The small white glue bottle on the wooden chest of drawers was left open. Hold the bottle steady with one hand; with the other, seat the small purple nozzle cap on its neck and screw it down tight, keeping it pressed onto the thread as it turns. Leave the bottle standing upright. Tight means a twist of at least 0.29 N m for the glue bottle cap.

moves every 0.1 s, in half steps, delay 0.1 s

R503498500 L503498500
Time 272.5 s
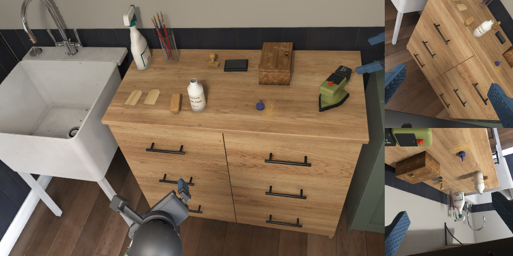C548 R595665454438562548447512416110e725712417 L456661349486561578583464543110e432652187

R493498502500496497500 L504502514502502501500
R478500508501490493500 L505508538502504504500
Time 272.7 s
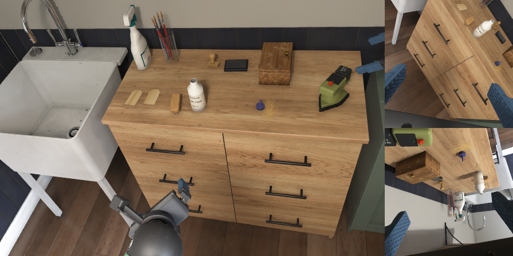C548 R595665454438563547448512416110e725712417 L456661350486561578583464543110e432652187

R460504517500486487500 L505518563502506507500
R450508523498482483500 L505526582504508508500
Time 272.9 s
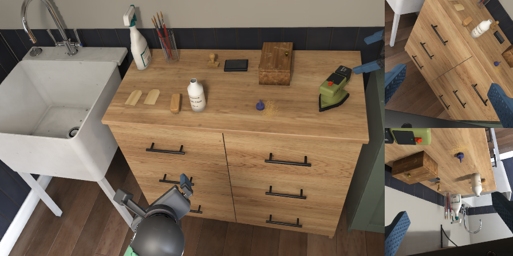C548 R592666455439565545452514413110e722711419 L457662355486560579584465541110e429656192

R443510526498478483500 L508532592504510508500
R440512526500476482500 L511534594504510508500
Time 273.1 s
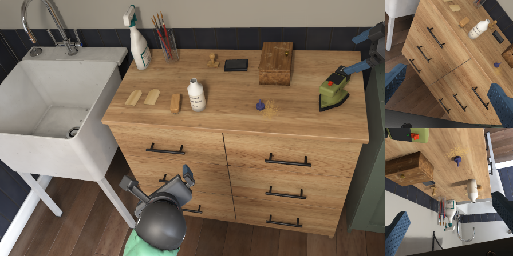C548 R585667458440570539460516410110e716710423 L457666365488559580587467538110e425664203

R441518524500478482500 L513532591506508508500
R438520525501478483500 L514534594505510509500
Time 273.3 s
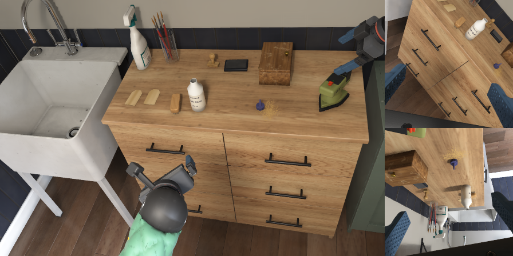C548 R578669461442574534469519407110e708709428 L458670376489557581589469534110e422672215

R440526526501478483500 L512536593505510509500
R442530527500478482500 L512540593505510509500
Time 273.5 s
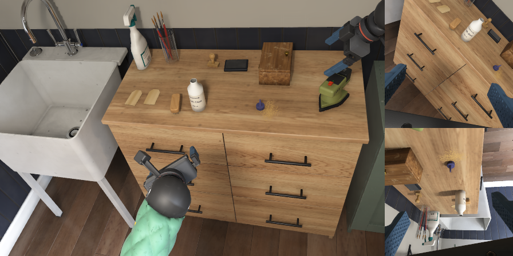C548 R571672464444578529479521404110e701708431 L459674386490556582591472530110e420680227

R443534526500478482500 L511542591505510509500
R446536525500478482500e429500520 L509540590505508509500
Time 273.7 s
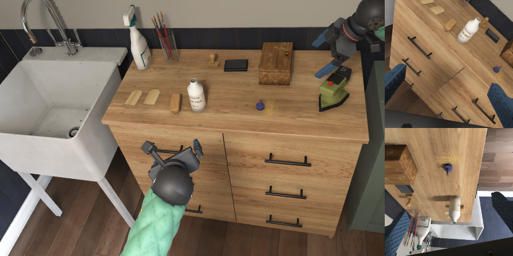C548 R565676468448582524489521403110e693707435 L460680397492554584593474526110e420686237

R447538524500478482500e429502517 L511540591506508508500
R447540524500478484490e430500515 L511542591506510508500
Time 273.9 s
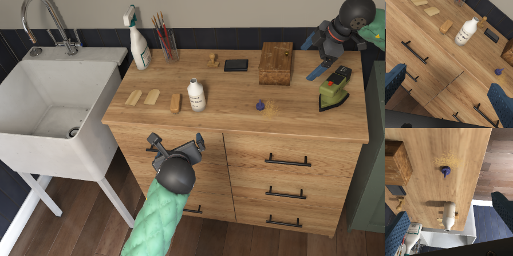C548 R558681471452586519498521402110e686706437 L461684407493552585595477522110e420692246

R448546522500478482500e435498514 L511546591505510509500
R450546523500478482480e433496512 L509544590505510509500
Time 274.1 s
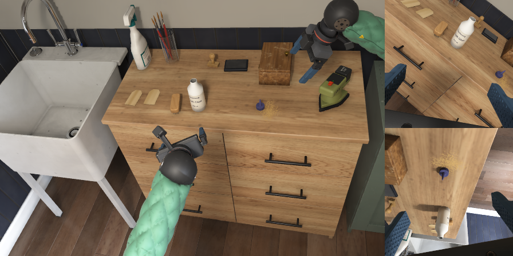C548 R551687474458590514511520403100e676706439 L462691420495550586596480517110e423699259

R453548523500478482500 L509544590505510509500
R455550520501478483490 L507544589505508509500
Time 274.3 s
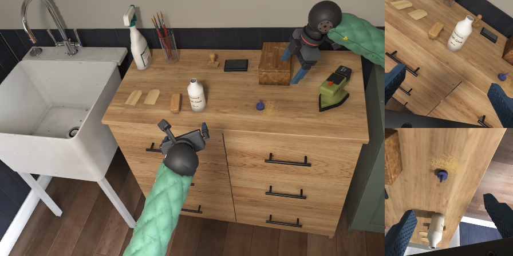C548 R546691477462592511518519404090e673705440 L463695428496549587597482514110e424701263

R458552520501478483500 L510544589504508508500
R458554520500478482490 L509546590504510508490
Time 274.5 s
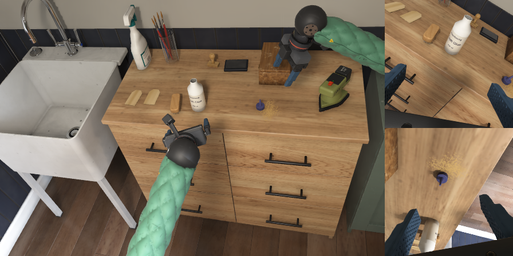C548 R540699480469595507530517406080e664704442 L464702440498548588599486510110e427705275

R462558521500478482500 L509546590505510509500
R464558519501478483490 L506546590505510509480
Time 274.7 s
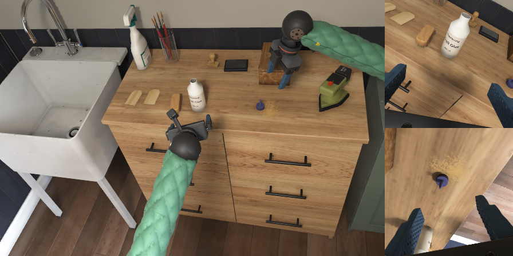C548 R537704481474597505537514408070e661703442 L465706448500547588599488506108e428707279

R469556516501478483500 L506542588506510508500
R474552513500478482500e450474508 L507542586506510508500
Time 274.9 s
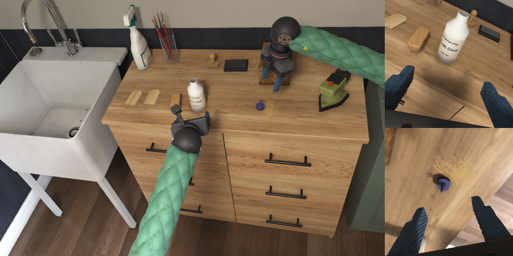C548 R533711484481598503545512412060e656702442 L465711458502545589600492502090e431709287

R480546509500478482500e456466510 L506540578505508509500
R488538508501478483500 L507532568505508509500
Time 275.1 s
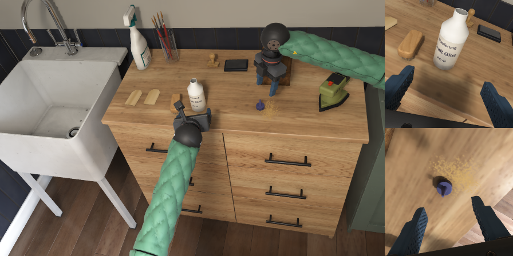C548 R530717485488599501554508416060e651700443 L466717468504543590600494498090e434710295

R491534505501480483500 L507524555504508508500e520490558
R493524502500484487500 L503516541503506505500e507470545
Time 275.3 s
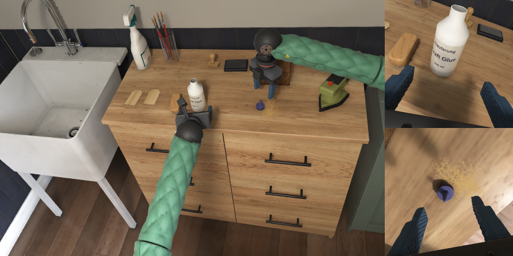C548 R529722486494600500561504421060e648697444 L467720475505542591600498495090e437710301

R496514499499490492500 L500508526502504504500e503470534
Le504486521
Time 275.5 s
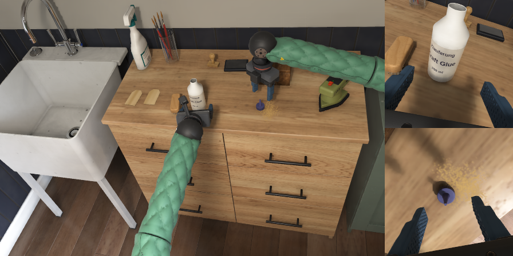C548 R528725487499600500566500424060e644696444 L467722480507541591600500493090e437706306

R501498498
hold
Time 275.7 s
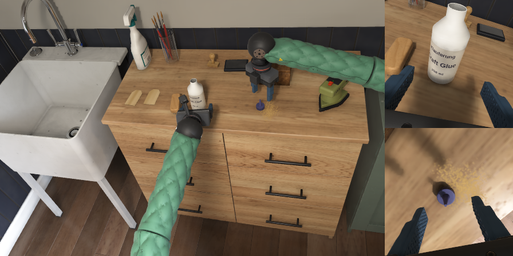C548 R528725487500600500566500425060e644696444 L467722480507541591600500493090e437706306

hold
L503498500
hold
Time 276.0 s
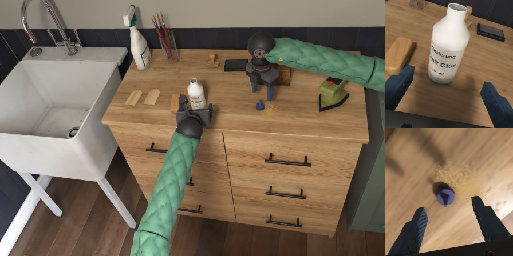C548 R528725487500600500566500425060e644696444 L467722480507541591600500493090e437706306

R500496497 L504496498
hold
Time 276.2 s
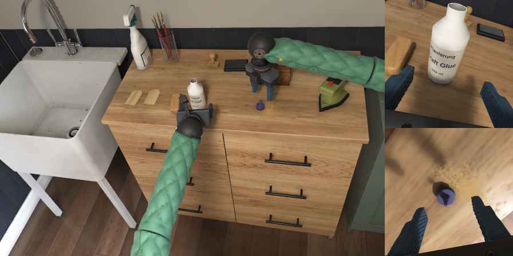C548 R528725487500600500566500424060e644696444 L468722480507541591600500493090e437706306

hold
R503498497 L503498500
R498512499 L499506517e507482529
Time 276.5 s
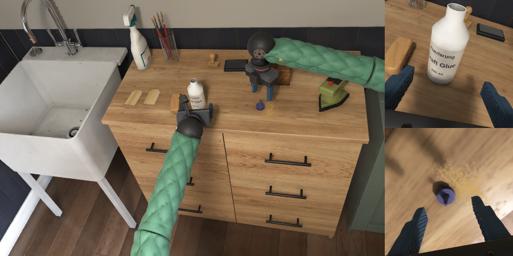C548 R527725487500600500566500424060e644696444 L468722480507541591600500493090e437706306

R493528499 L497514539e509464549
R493542499501498498500 L496520556e515450567
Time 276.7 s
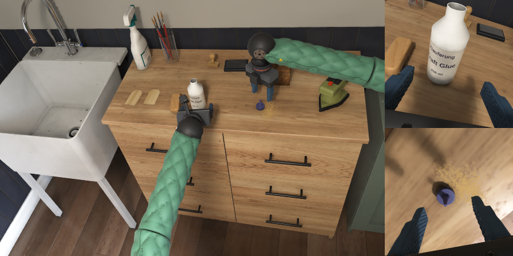C548 R527726487500600500566500424060e644697444 L468723482507541591600500492090e437704308

R496546499 L498526563500500500500e520444576
R498538499502500501500 L502520558e526450573
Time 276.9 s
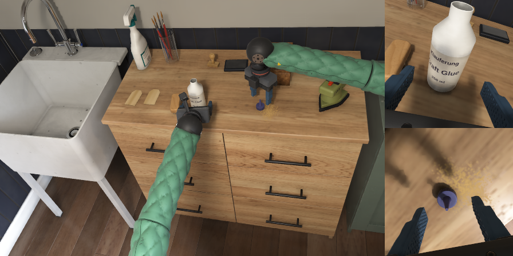C548 R526731487500600500566500425060e643698443 L467726488507541591600500492090e438699313

R501532498 L502518548e531468567
R501520498 L503512534e528478554
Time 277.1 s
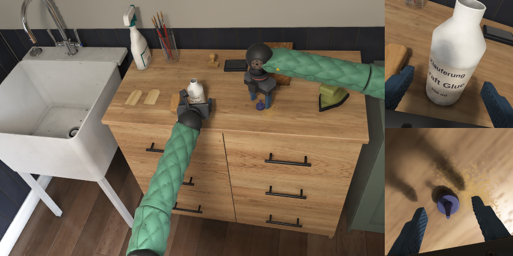C548 R526737487500600500566500425060e643701442 L467729496507541591600500492090e441693322

R500514497 L505508522e524484546
R500506497 L502502510e517488532
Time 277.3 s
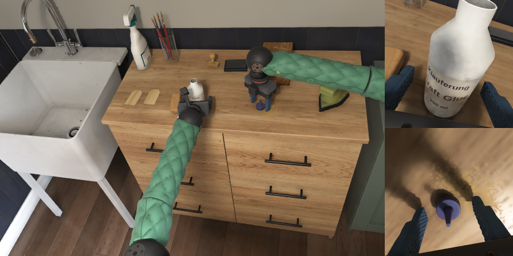C548 R526739487500600501566500425060e643702442 L467730499507541591600500492090e442692324

Le512490520
hold
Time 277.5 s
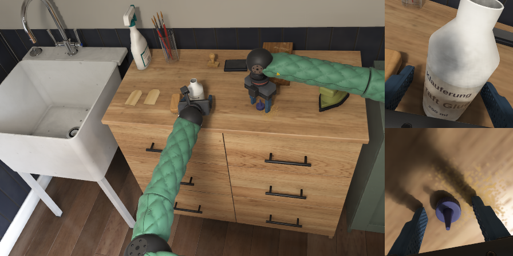C548 R526740487500600501566500425060e643702442 L467731501507541591600500492090e443691326

R501496498500500500460 L505498497501500498460
R501496498500500500460 L505498497501500498460
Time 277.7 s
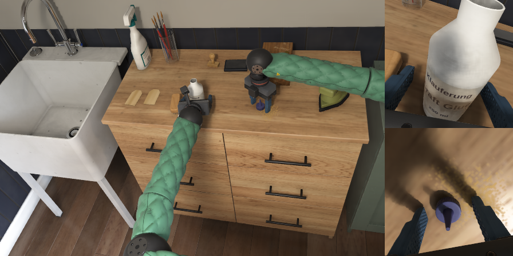C548 R526740487500600501566500425060e643702442 L467731501507541591600500492090e443690326

R501496498500500500460 L504498498500500500460
R500496497500500500461 L503496497500500500460
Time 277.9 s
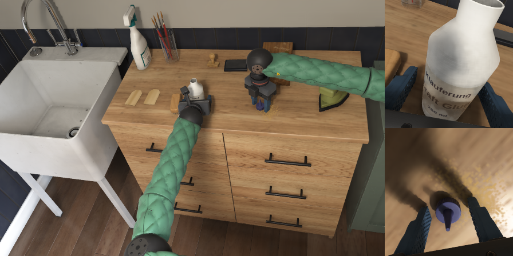C548 R526740487500600501566500425039e643702442 L467731501507541591600500493071e443691326

L504498495500500500490
L503498497502500501490
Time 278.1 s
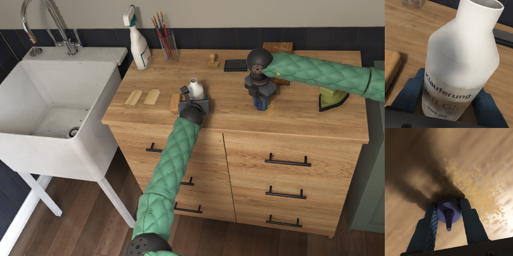C548 R526740487500600500566500425031e643702442 L467731501507541591600500493057e443691326

L503498497500500500490
hold
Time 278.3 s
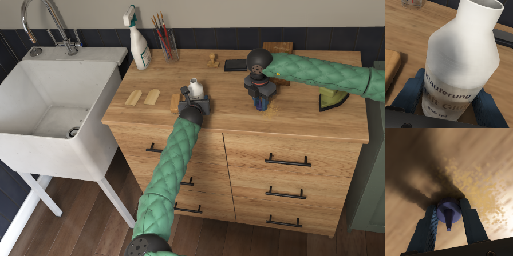C548 R526740487500600500566500425031e643702442 L467731501507540591600500493057e443691326

hold
hold
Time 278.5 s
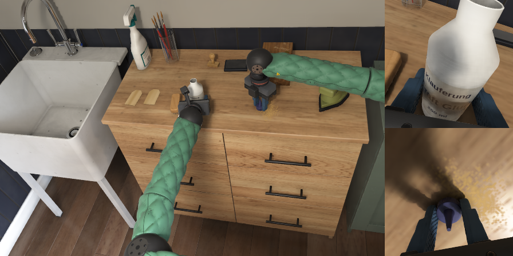C548 R526740487500600500566500425031e643702442 L467731501507541591600500493057e443691326

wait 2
L504498495
hold
R503494497 L505498494
hold
R501496498 L504498495
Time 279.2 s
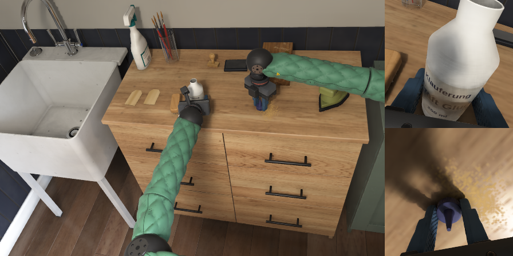C548 R526740487500600500566500425031e643702442 L467731501507541591600500493057e443691326

hold
R500494497500498500500
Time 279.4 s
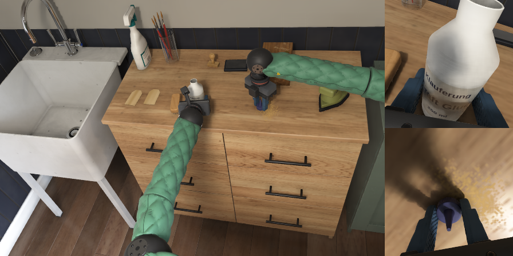C548 R526740487500600500566500425031e644702442 L467731501507541591600500493057e443691326

R500474497500490500500 L503498497
R497450497500480500500
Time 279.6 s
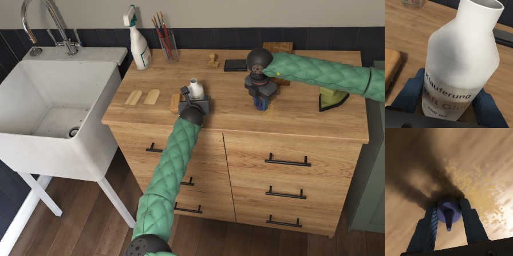C548 R526739487500600500567500426031e643701442 L467731501507541591600500493057e443691326

R493428499500472500500 L503494497
R484416500500464500500 L504488495
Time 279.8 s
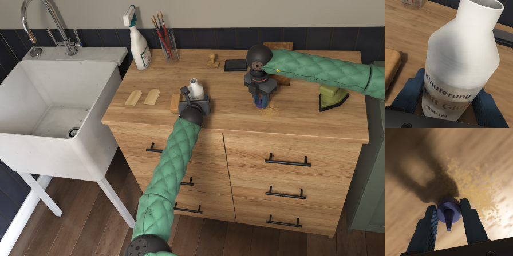C548 R525733487500600500573500432031e643697444 L467731501507541591600500493057e443691326

R475408503500462500500 L508482496
R465406502500462500500e449424512 L512480495
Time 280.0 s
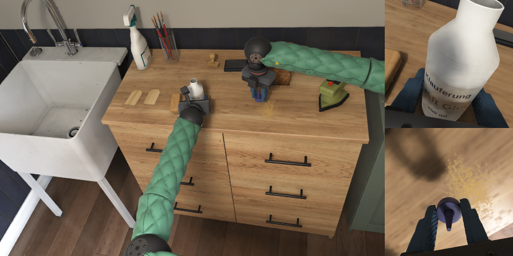C548 R523724487500600500582500443031e640691445 L467730501507541591600500493057e443691326

R455410504500462500500e437424508 L516482493
R444416506500462500500e424436498 L520484491
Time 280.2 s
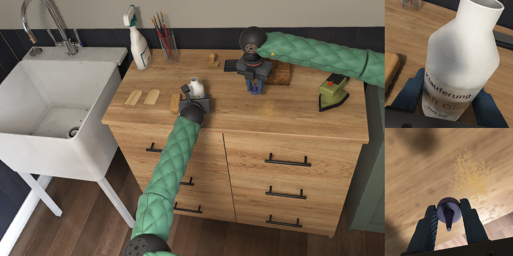C548 R519714488500600500590500456031e635682447 L468728501507541591600500493057e443691325

R434432505500462500500 L526490490
R426438509502462501500 L525496492
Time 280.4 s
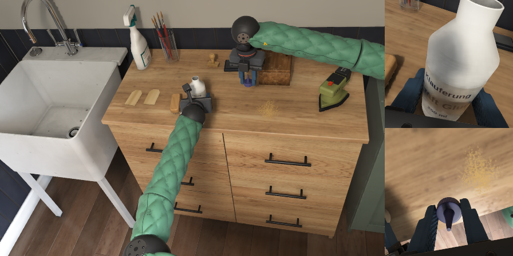C548 R512706489500600500595500469030e627675446 L471727500507541591600500493057e443691325

R417452510502464501500 L524502493
R414462510502464501500 L522506492
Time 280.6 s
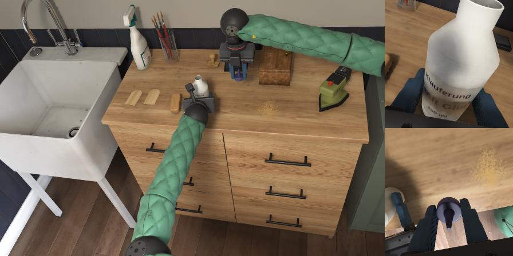C548 R506701490500600500598500480030e622673446 L472727499507541591600500493057e443692325

R413474509503462500500 L518510494
R420484509503462500500 L512508495
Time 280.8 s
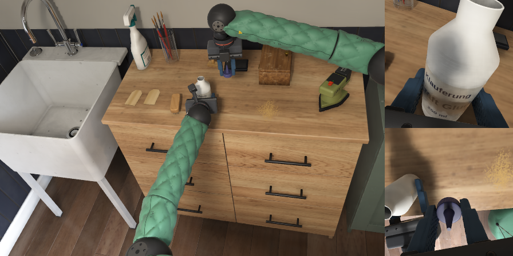C548 R496697492500600499600500494030e611667443 L474728499507541591600500493057e443694325

R430492507502462501500 L509506495
R442498507502464501500 L508506496
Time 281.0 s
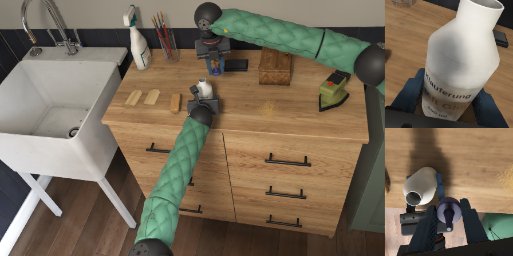C548 R487696493500600500600500508030e600663439 L475730499507541591600500493057e444695325

R459500505502470501500 L507506498
R472500503502476501500
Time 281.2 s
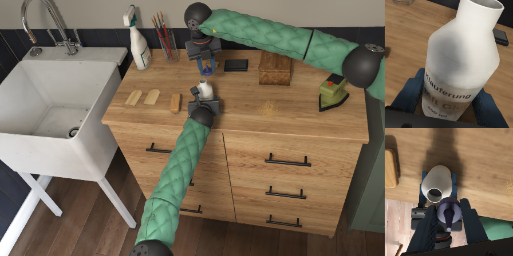C548 R478696494500600500597500525030e589658434 L476731498507541591600500493057e444696325

R489500501 L504500498
hold
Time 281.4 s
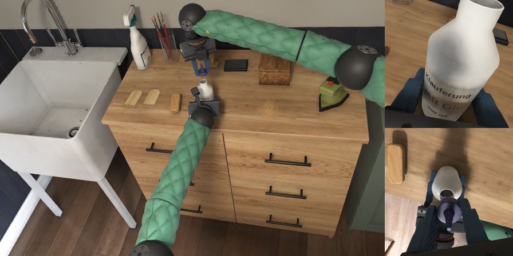C548 R475696495500600500594500533030e586657432 L476731498507541591600500493057e444696325

R504498498
hold
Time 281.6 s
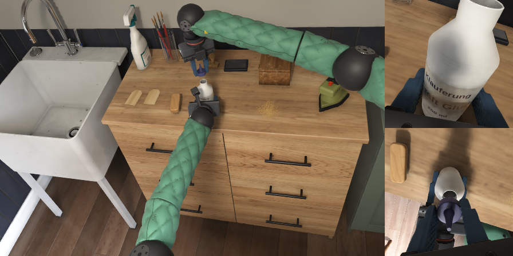C548 R475696495500600500594500533030e586658432 L476731498507541591600500493057e444696325

R503500497500498500500
R505514497
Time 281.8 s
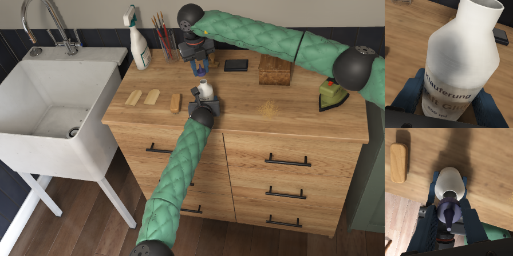C548 R475696495500600500594500533030e586658432 L476731498507541591600500493057e444696325

R505526497499500502500
R504532498
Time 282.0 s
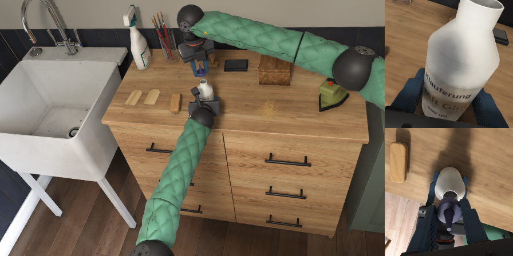C548 R475698494500600500594500534030e587660432 L476731498507541591600500493057e444696325

R504528498 L503500497
R504526495
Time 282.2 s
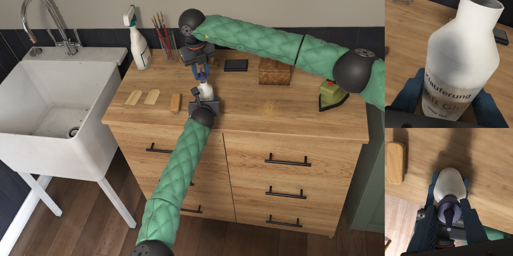C548 R475701495500600500594500533030e587660432 L476731498507541591600500493057e444696325

R504520495
R503518497
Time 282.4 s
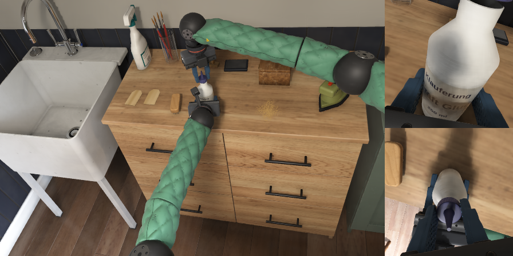C548 R475704495500600500594500533030e587662433 L476731498507541591600500493057e444696325

R503512497500504500500 L504502498
R504510498499526502500
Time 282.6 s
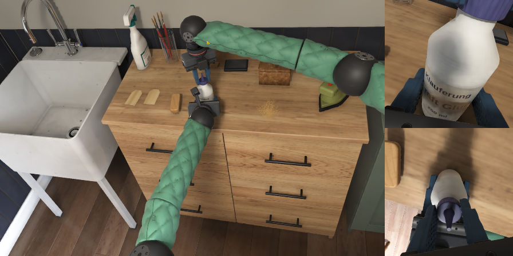C548 R476706494500600500594500533030e587663432 L476731498507541591600500493057e444696325

R503512500499552502500
R504512498499580502500e467516481
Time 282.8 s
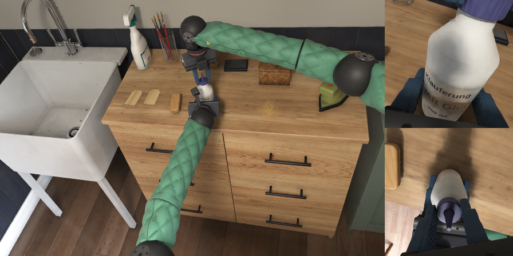C548 R476706494500600500597500526030e587663432 L476731498507540591600500493057e444696325

R503512497499596502500e470520480
R503512497499606502500
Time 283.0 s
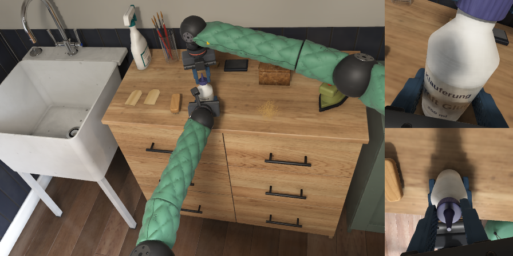C548 R476706494500600500600500499030e586664432 L476731498507540591600500493057e444696325

R503510497499606502500
R503510497499608502500
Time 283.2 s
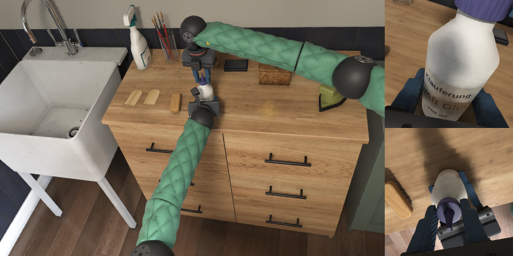C548 R476706494500600500592500461030e586665432 L476731498507540591600500493057e444696325

R503510497499608502500
R503510497499606502500
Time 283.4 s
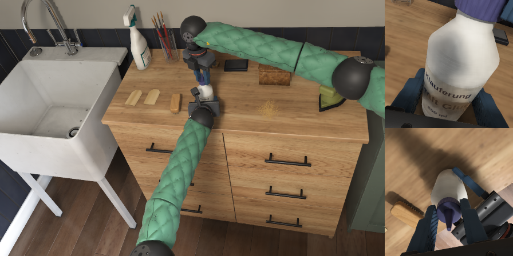C548 R476706494500600500569500428030e586666432 L476731498507540591600500493057e444696325

R503510497499604502500
R503510497499606502500e470516480
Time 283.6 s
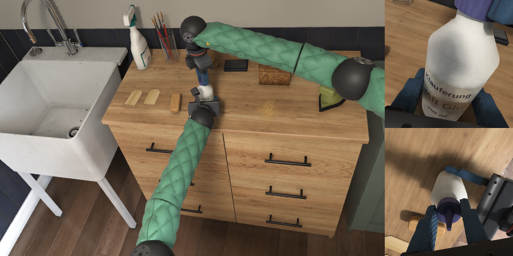C548 R476706494500600500527500404030e586666431 L476731498507540591600500493057e444696325

R503510497499606502500
R503510497499608502500
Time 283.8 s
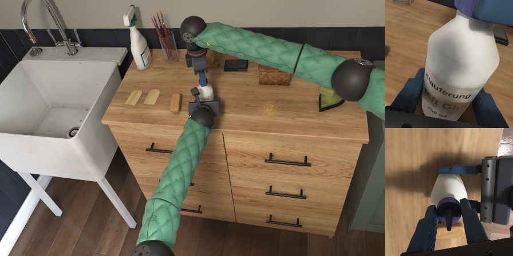C548 R476706494500600500488500401030e585668431 L476731498507540591600499493057e444696325

R503510497499606502500
R503510497499606502500
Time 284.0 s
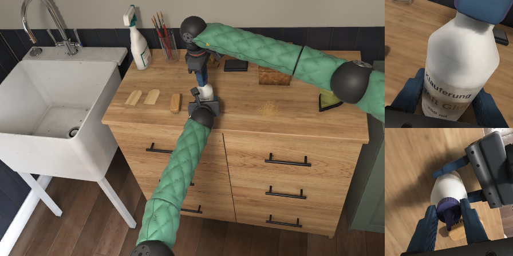C548 R476707494500600500451500413030e585669431 L476731498507540591600500493057e444696325

R503510497499606502500
R503510497499606502500
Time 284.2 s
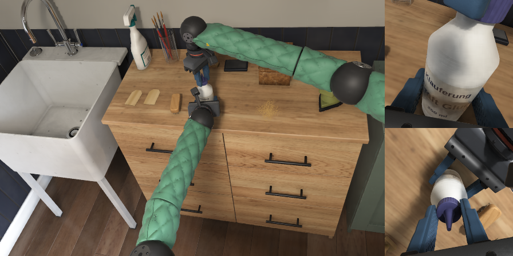C548 R476707494500600500428500431030e585669431 L476731498507540591600500493057e444696325

R501510498499606502500e469514477
R501510498499608502500
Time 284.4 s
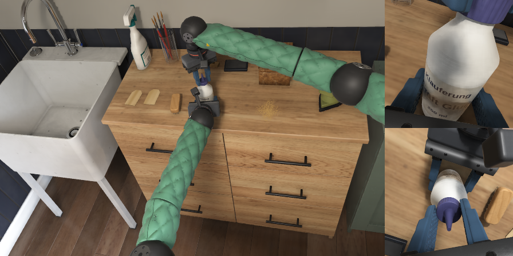C548 R476707494500600500407500464030e585670431 L476731498507540591600500493057e444696325

R501510496500604500500
R503508497499608502500
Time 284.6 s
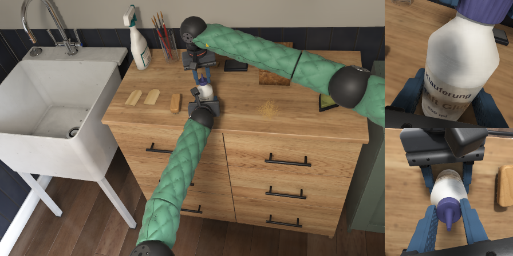C548 R476707494500600500400500503030e584672430 L476731498507540591600500493057e444696325

R501508498499606502500
R501508498499606502500
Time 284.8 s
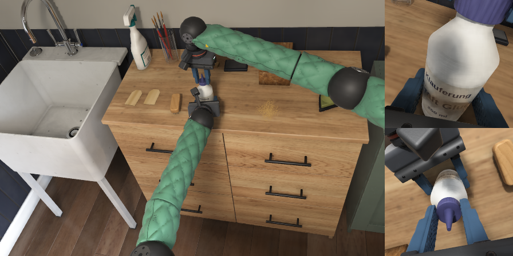C548 R476707494500600500409500541030e583672429 L476731498507540591600500493057e444697325

R501508498499606502500
R501508498499604502500e471508476
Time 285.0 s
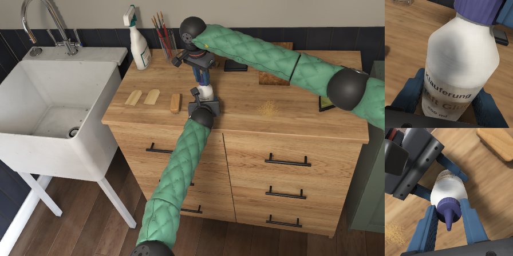C548 R475707494500600500439500579030e583673429 L476731498507540591600500493057e444697325

R501508498500604500500
R503508497499588502500
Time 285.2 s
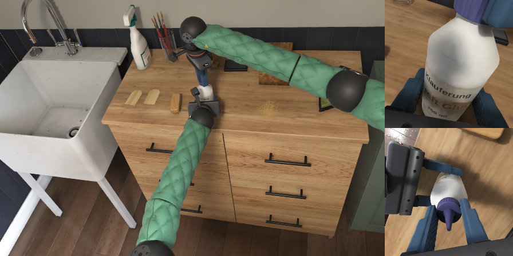C548 R475707494500600500465500594030e582674428 L476731498507540591600500493057e444696325

R503508497500570503500
R504508498499540502500
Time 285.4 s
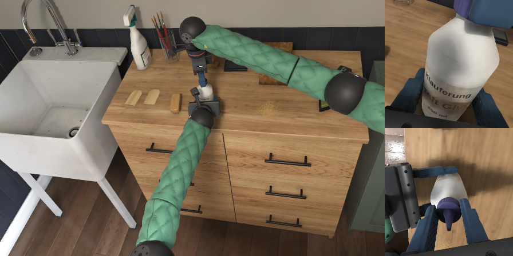C548 R475707494500600500499500600030e581675428 L476731498507540591600499493057e444697325

hold
R503508497
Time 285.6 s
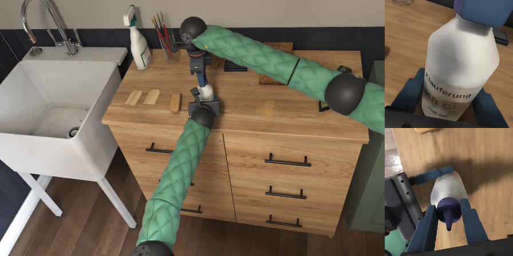C548 R475707494500600500515500599030e581676427 L476731498507540591600500493057e444697325

hold
R503506497
R503502497
R503498497500500500517
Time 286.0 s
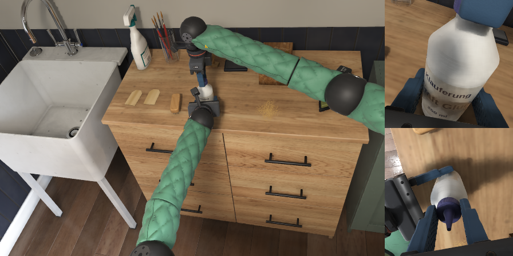C548 R475707494500600500516500599030e581676427 L476731498507540591600500493057e444697325

hold
R503496497
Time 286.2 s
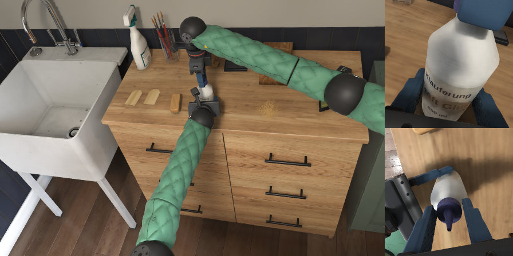C548 R475707494500600500516500599046e581676427 L476731498507540591600500493057e444697325

hold
R505496497500496503500
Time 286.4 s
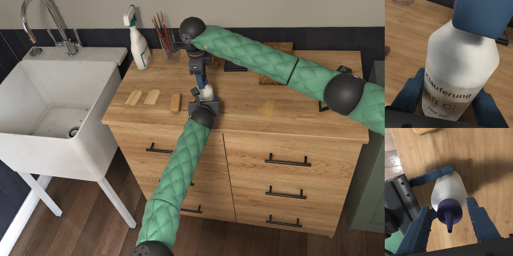C548 R475707494500600500516500599047e581676427 L476731498507540591600500493057e444697325

R505498497500470503500
R504496498500440500500
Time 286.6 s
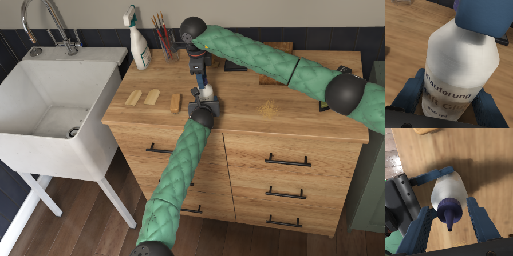C548 R475707494499600500512500599047e582676428 L476731498507540591600500493057e444697325

R503494497500416500500
R504496495500404500500
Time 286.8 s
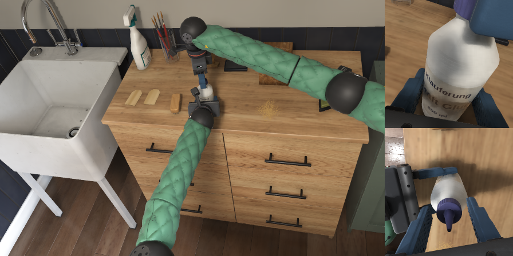C548 R475707494500600500485500599047e582675428 L476731498507540591600500493057e444697324

R505498497500398500500
R504496498502396501500
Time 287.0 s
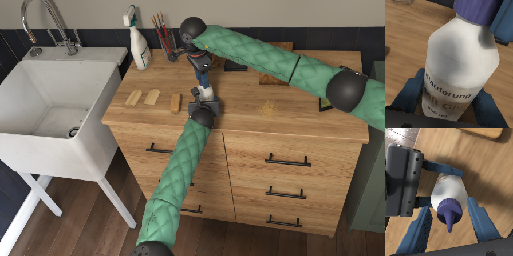C548 R475707494500600500450500587047e583674429 L476731498507540591600500493057e444697325

R506496499500396503500e476486488
R504496498500396500500
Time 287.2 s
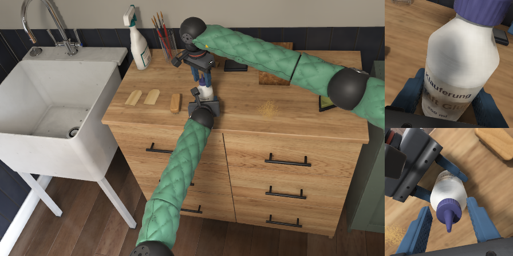C548 R475707494500600500420500561047e584673429 L476731498507540591600500493057e444697325

R504498495500396500500
R505496497502396501500
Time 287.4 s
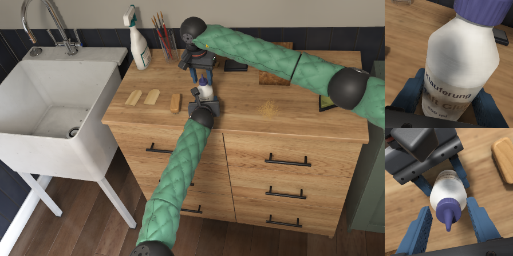C548 R475707494500600500403500526047e584673430 L476731498507540591600500493057e444697324

R507496498500398500500
R504496498500398500500
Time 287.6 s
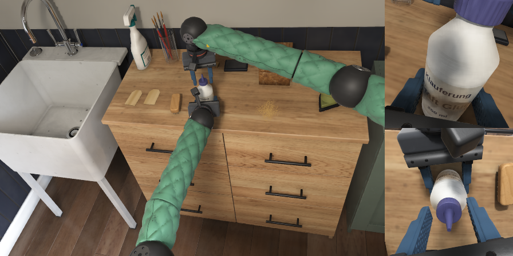C548 R476707494500600500401500487047e585672430 L476731498507540591600500493057e444697325

R504496498499398502500
R504496498499396502500
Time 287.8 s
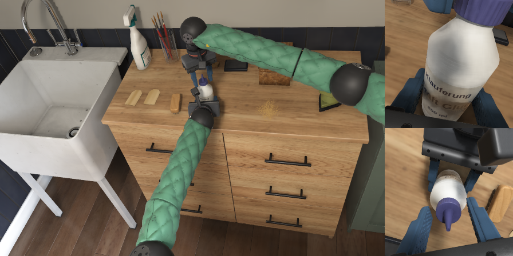C548 R476707494500600500418500442047e585670431 L476731498507540591600500493057e444697325

R504496498502398501500e471492484
R504498498502398501500
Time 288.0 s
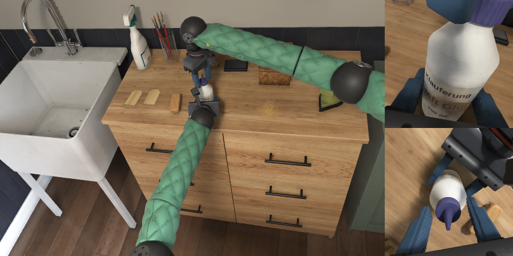C548 R476707494500600500446500416047e586669431 L476731498507540591600500493057e444697324

R504500498500396500500
R504496501500398500500
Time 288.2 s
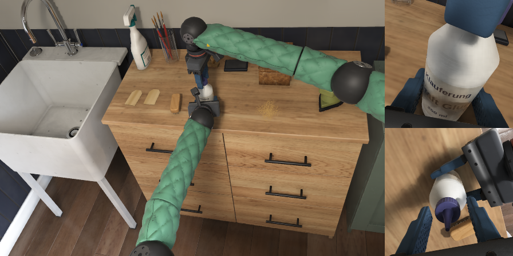C548 R476707494500600500473500404047e586669431 L476731498507540591600500493057e444697325

R504496498500396500500
R504496498499396502500
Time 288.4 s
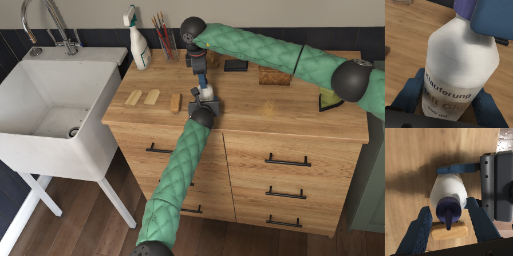C548 R476707494500600500522500402047e586667432 L476731498507540591600500493057e444697325

R503496500499398502500
R503496500502398501500
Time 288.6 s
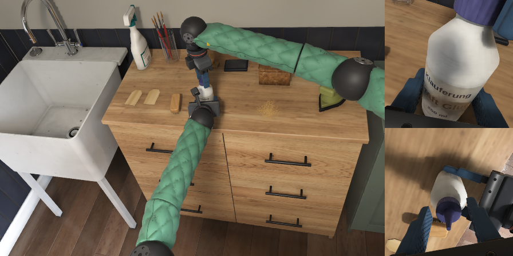C548 R476707494500600499548500412047e586667432 L476731498507540591600500493057e444697325

R503496497502402501500
R504496498500412500500e467498478
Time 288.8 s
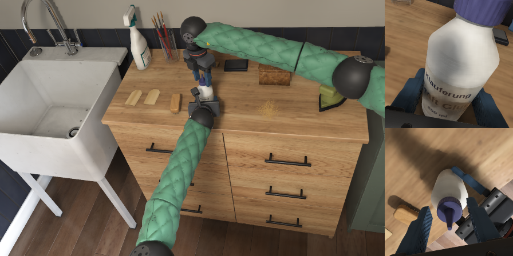C548 R476707495500600500577500437047e587665432 L476731498507540591600500493057e444697324

R503496497500438500500
R503500497500462500500
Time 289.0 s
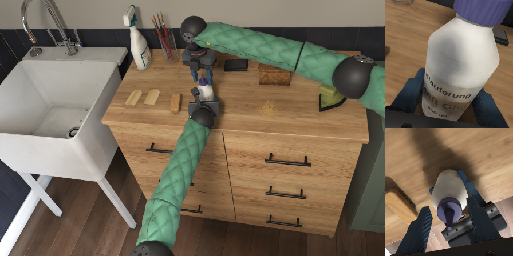C548 R476707495500600500593500463047e587665432 L476731498507540591600500493057e444697324

R504498498500482500500
hold
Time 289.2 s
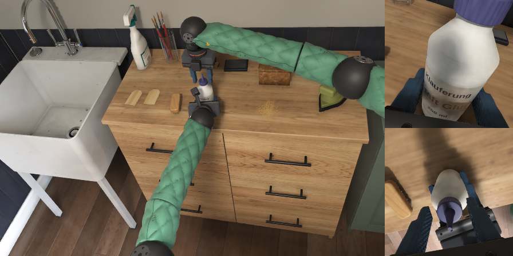C548 R476707495500600500596500473047e587665432 L476731498507540591600500493057e444697325

hold
R503496497499502502460
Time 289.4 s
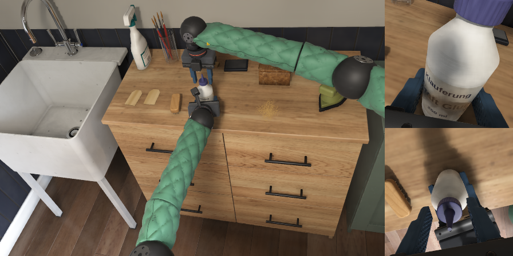C548 R476707495500600500597500474047e587665432 L476731498507540591600500493057e444697325

R503496497499502502460
R504498498500500500460
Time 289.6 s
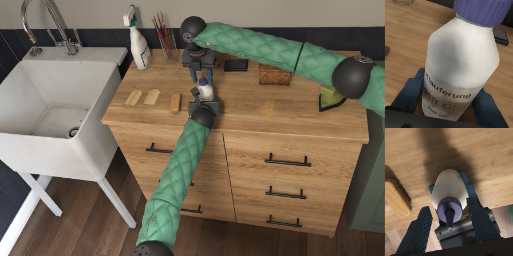C548 R475707495499600500596500473047e587665432 L476731498507540591600500493057e444697325

R505498497500500500461
hold
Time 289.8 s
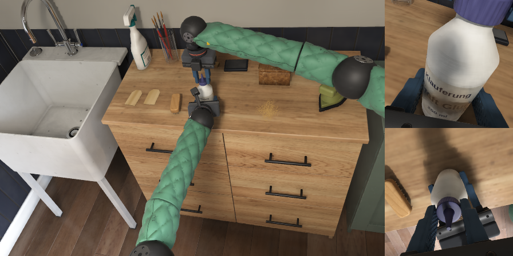C548 R476707494500600500596500474031e586665432 L476731498507540591600500493057e444697325

R504498498
hold
R504504498
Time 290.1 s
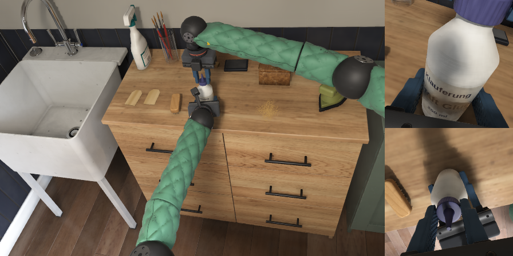C548 R476707494500600500596500473031e587665432 L476731498507540591600500493057e444697324

R504508498500504500500
R504510498500526500500
R504510498500550500500
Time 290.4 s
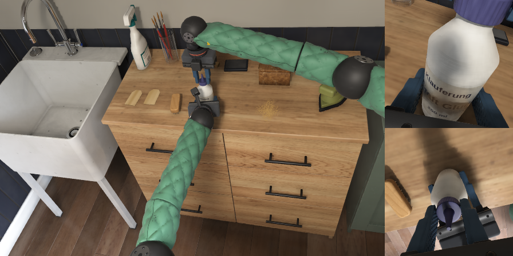C548 R476707494499600500595500470031e587666432 L476731498507540591600500493057e444697325

R504510498500576500500
R504510498498594499500
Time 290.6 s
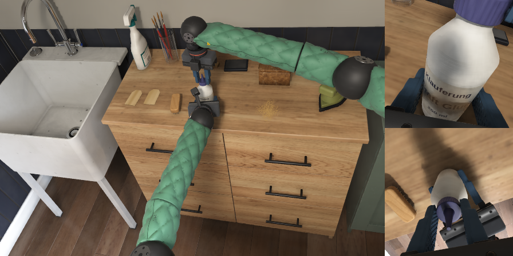C548 R476707494499600500590501456031e587666432 L476731498507540591600500493057e444697325

R504510498498602499500
R504510495500604500500
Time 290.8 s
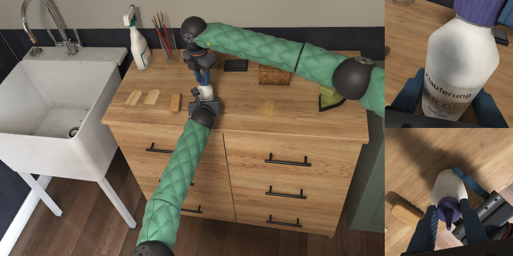C548 R476707494500600500570500428031e586666432 L476731498507540591600500493057e444697325

R505510497499604502500
R504510498497602500500
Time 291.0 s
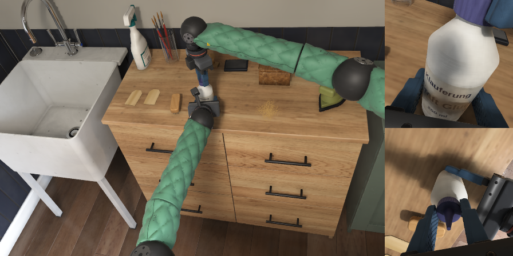C548 R476707494500600500537501407031e587667432 L476731498507540591600500493057e444697325

R504510495498604499500e465514476
R504510495500604500500
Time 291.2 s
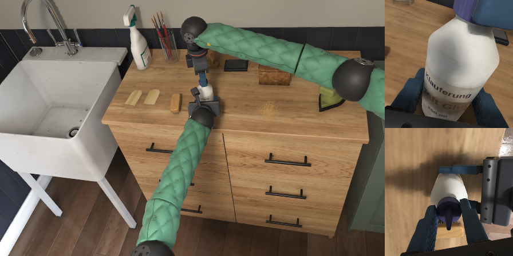C548 R476707494500600500500500400031e586667432 L476731498507540591600500493057e444697325

R504510495499604502500
R503510497497604500500
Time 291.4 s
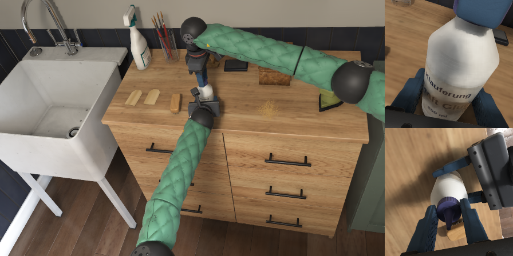C548 R476707494500600501454501411031e586669431 L476731498507540591600500493057e444697325

R503508497497602500500
R503508497499602502500
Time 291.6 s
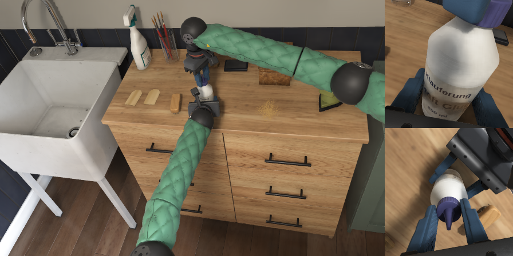C548 R476707494500600500423501436031e585670431 L476731498507540591600500493057e444697325

R503508497499602502500
R503508497499604502500e467510478
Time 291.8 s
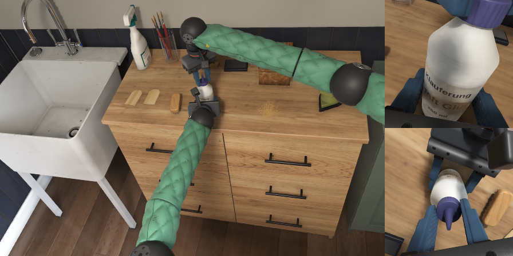C548 R476707494500600500405501469031e585670430 L476731498507540591600500493057e444697325

R501508496499602502500e469514475
R501508496499604502500
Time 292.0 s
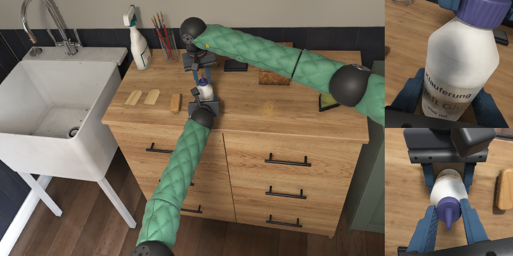C548 R476707494501600500400501507031e584672429 L476731498507540591600500493057e444697325

R501508496497602503500
R503508497499602504500
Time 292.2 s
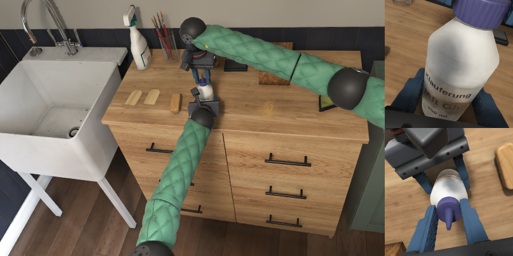C548 R476707494501600500406501534031e583673429 L476731498507540591600500493057e444697325

R503508497499600502500
R501508498499602502500
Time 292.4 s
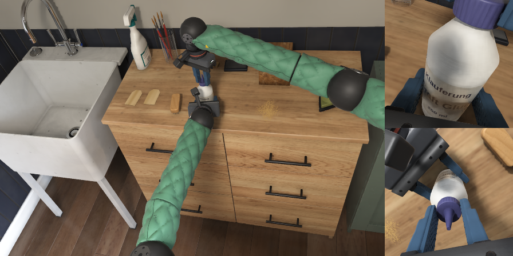C548 R476707494500600500425500567031e583674429 L476731498507540591600500493057e444697325

R501508498500592503500
R503508497500578503500 L504500498499500502500
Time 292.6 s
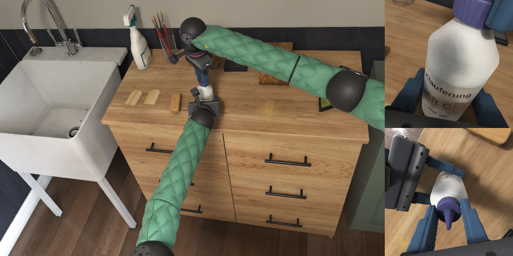C548 R475707494501600500455501589031e582674428 L476731498507540591600500492057e444696325

R503508497499562502500
R504506498499546502500
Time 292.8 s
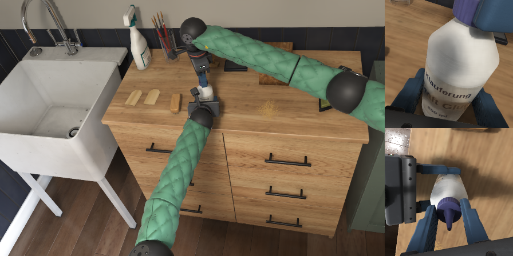C548 R475707494500600500482500598031e582675428 L476731498508540591600500491057e444696325

R504506498499526502500
R504506498
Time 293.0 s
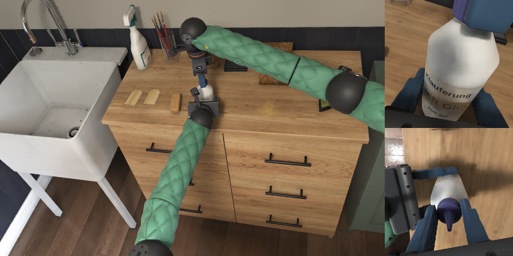C548 R475708494500600500498500600031e582676428 L476731498509540591600500491057e444695325

L503500500
R504506498500506500500
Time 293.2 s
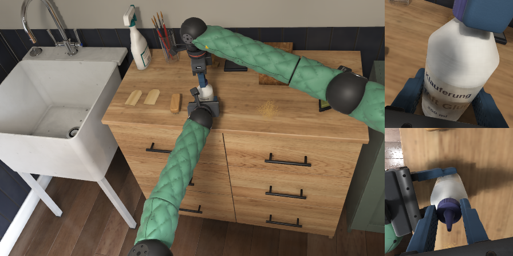C548 R475708494499600500500500600031e582676428 L476731498509540591600500490057e444695325

hold
R504506498498506499520
R504502498
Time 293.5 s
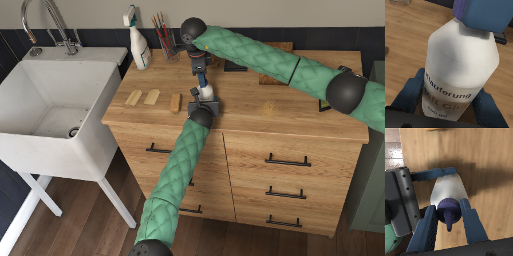C548 R475708494500600500501500600031e582675428 L476731498509540591600500490057e444695325

R504496498 L503502500499496502533
R504482498
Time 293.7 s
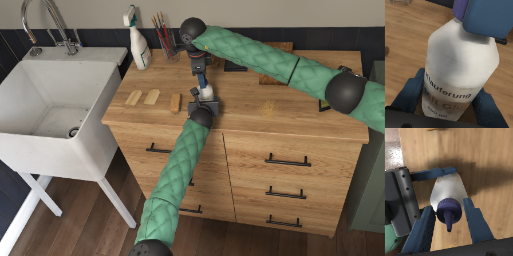C548 R475708494500600500502500600049e582675428 L476731498508540591600500491057e444695325

R504464495
R505454494e471470482
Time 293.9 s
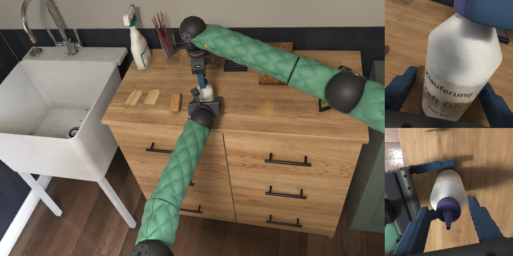C548 R475705495500600499503501600051e582674428 L476732499507541591600500492090e444696325

R505446494502500501500e473468483 L505494494
R504438495506496505500e485474490 L504488480
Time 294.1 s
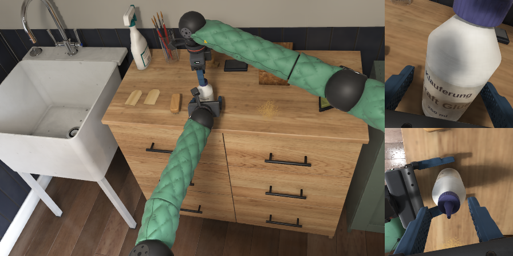C548 R475700494500600500503500600051e582672428 L476732498507540591600500492090e444696324

R505432497512492510500e503484503 L500480462
R513434490519488515500e528500520 L500472443
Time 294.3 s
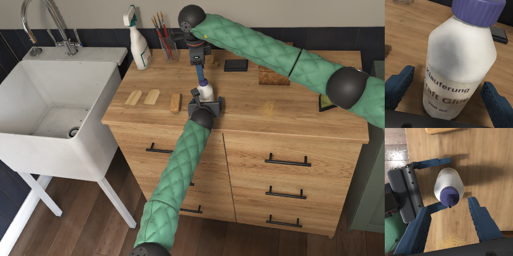C548 R475694494498600503501497600051e582672429 L476730496507541591600501492090e443696323

R520438485522486518500e548518524 L500468430
R526450477523486519500 L500466425
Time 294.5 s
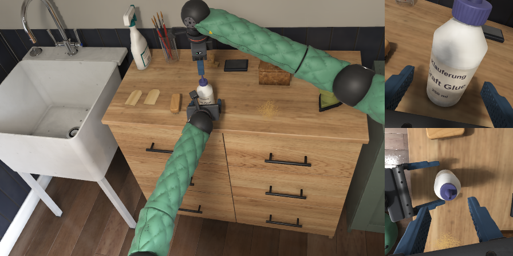C548 R477687493491599511496489599051e588672432 L475727489507541591600500492090e440696318

R528464472523486519500 L498464423
R528476472523484519500 L499466429
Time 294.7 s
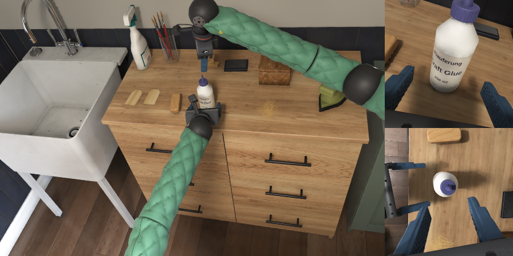C548 R480682489482596521492477597051e599679437 L474723479507540591600501493090e434695307

R526482475523484519500 L499470438e480494458
R523488478520488516500 L501476449
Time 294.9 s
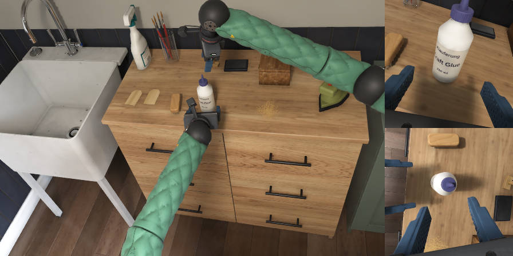C548 R482680487476593527488470595051e603681438 L474720473507540591600501492090e432695304

R520492482514490511500 L500482462
R512494489508494506500 L499490479
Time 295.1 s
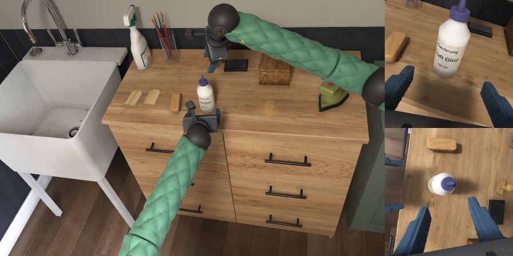C548 R484679485469590532487462592051e610685440 L474718468507540591600501492090e430694299

hold
L503498500
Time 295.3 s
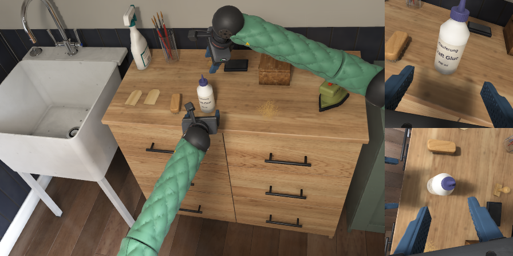C548 R485679484467588534486460590051e613687440 L473717466507541591600500492090e429694296

hold
L504496498
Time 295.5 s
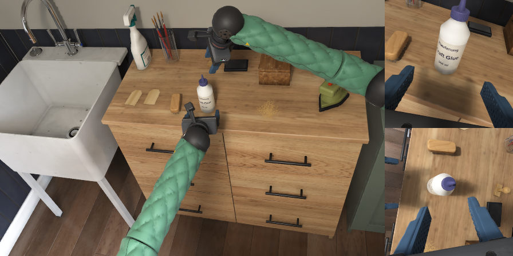C548 R485679484467588534486460590051e613687440 L473718467507541591600500492090e429694296

hold
R506496499 L504494498
hold
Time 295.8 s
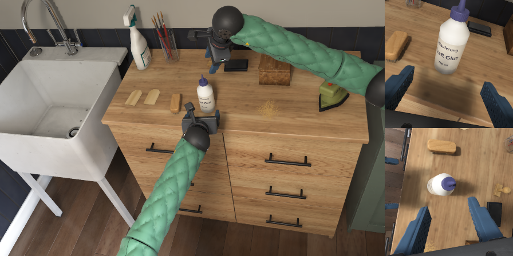C548 R485679484467588534486460591051e613687440 L473717466507541591600500492090e429693296

L504496501
hold
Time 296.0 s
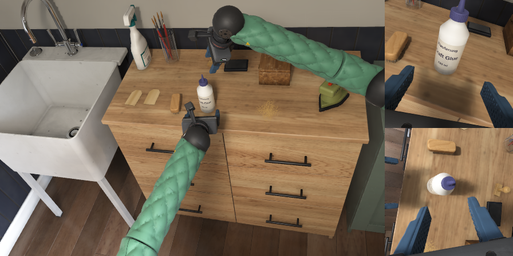C548 R485679484467588534486460591051e613687440 L474717466507541591600500492090e429693296

hold
R504496498
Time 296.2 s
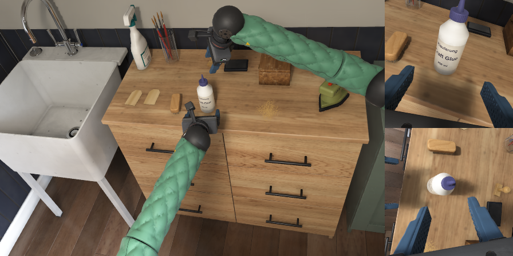C548 R485679484467588534486460591051e613687440 L474717467507541591600500492090e429693297

hold
hold
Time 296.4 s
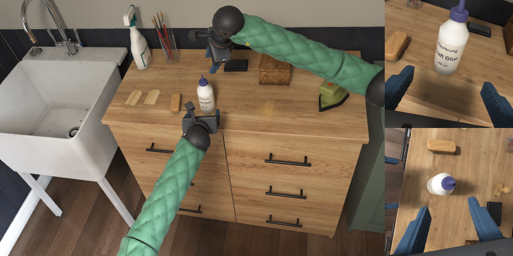C548 R485679484467588534486460591051e613687440 L474717467507541591600500492090e429693297

hold
hold
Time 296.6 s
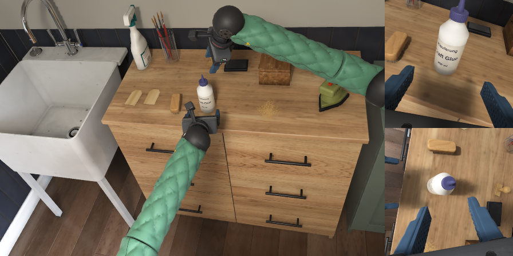C548 R485679484467588534486460591051e613687440 L474717467507541591600500492090e429693297

hold
hold
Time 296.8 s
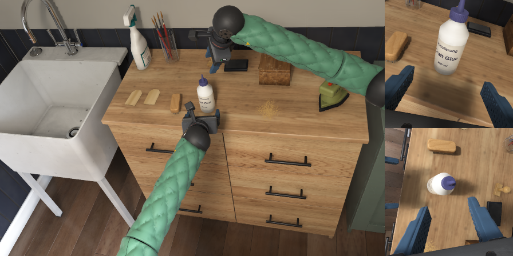C548 R485679484467588534486460591051e613687440 L474717467507541591600500492090e429693297

done
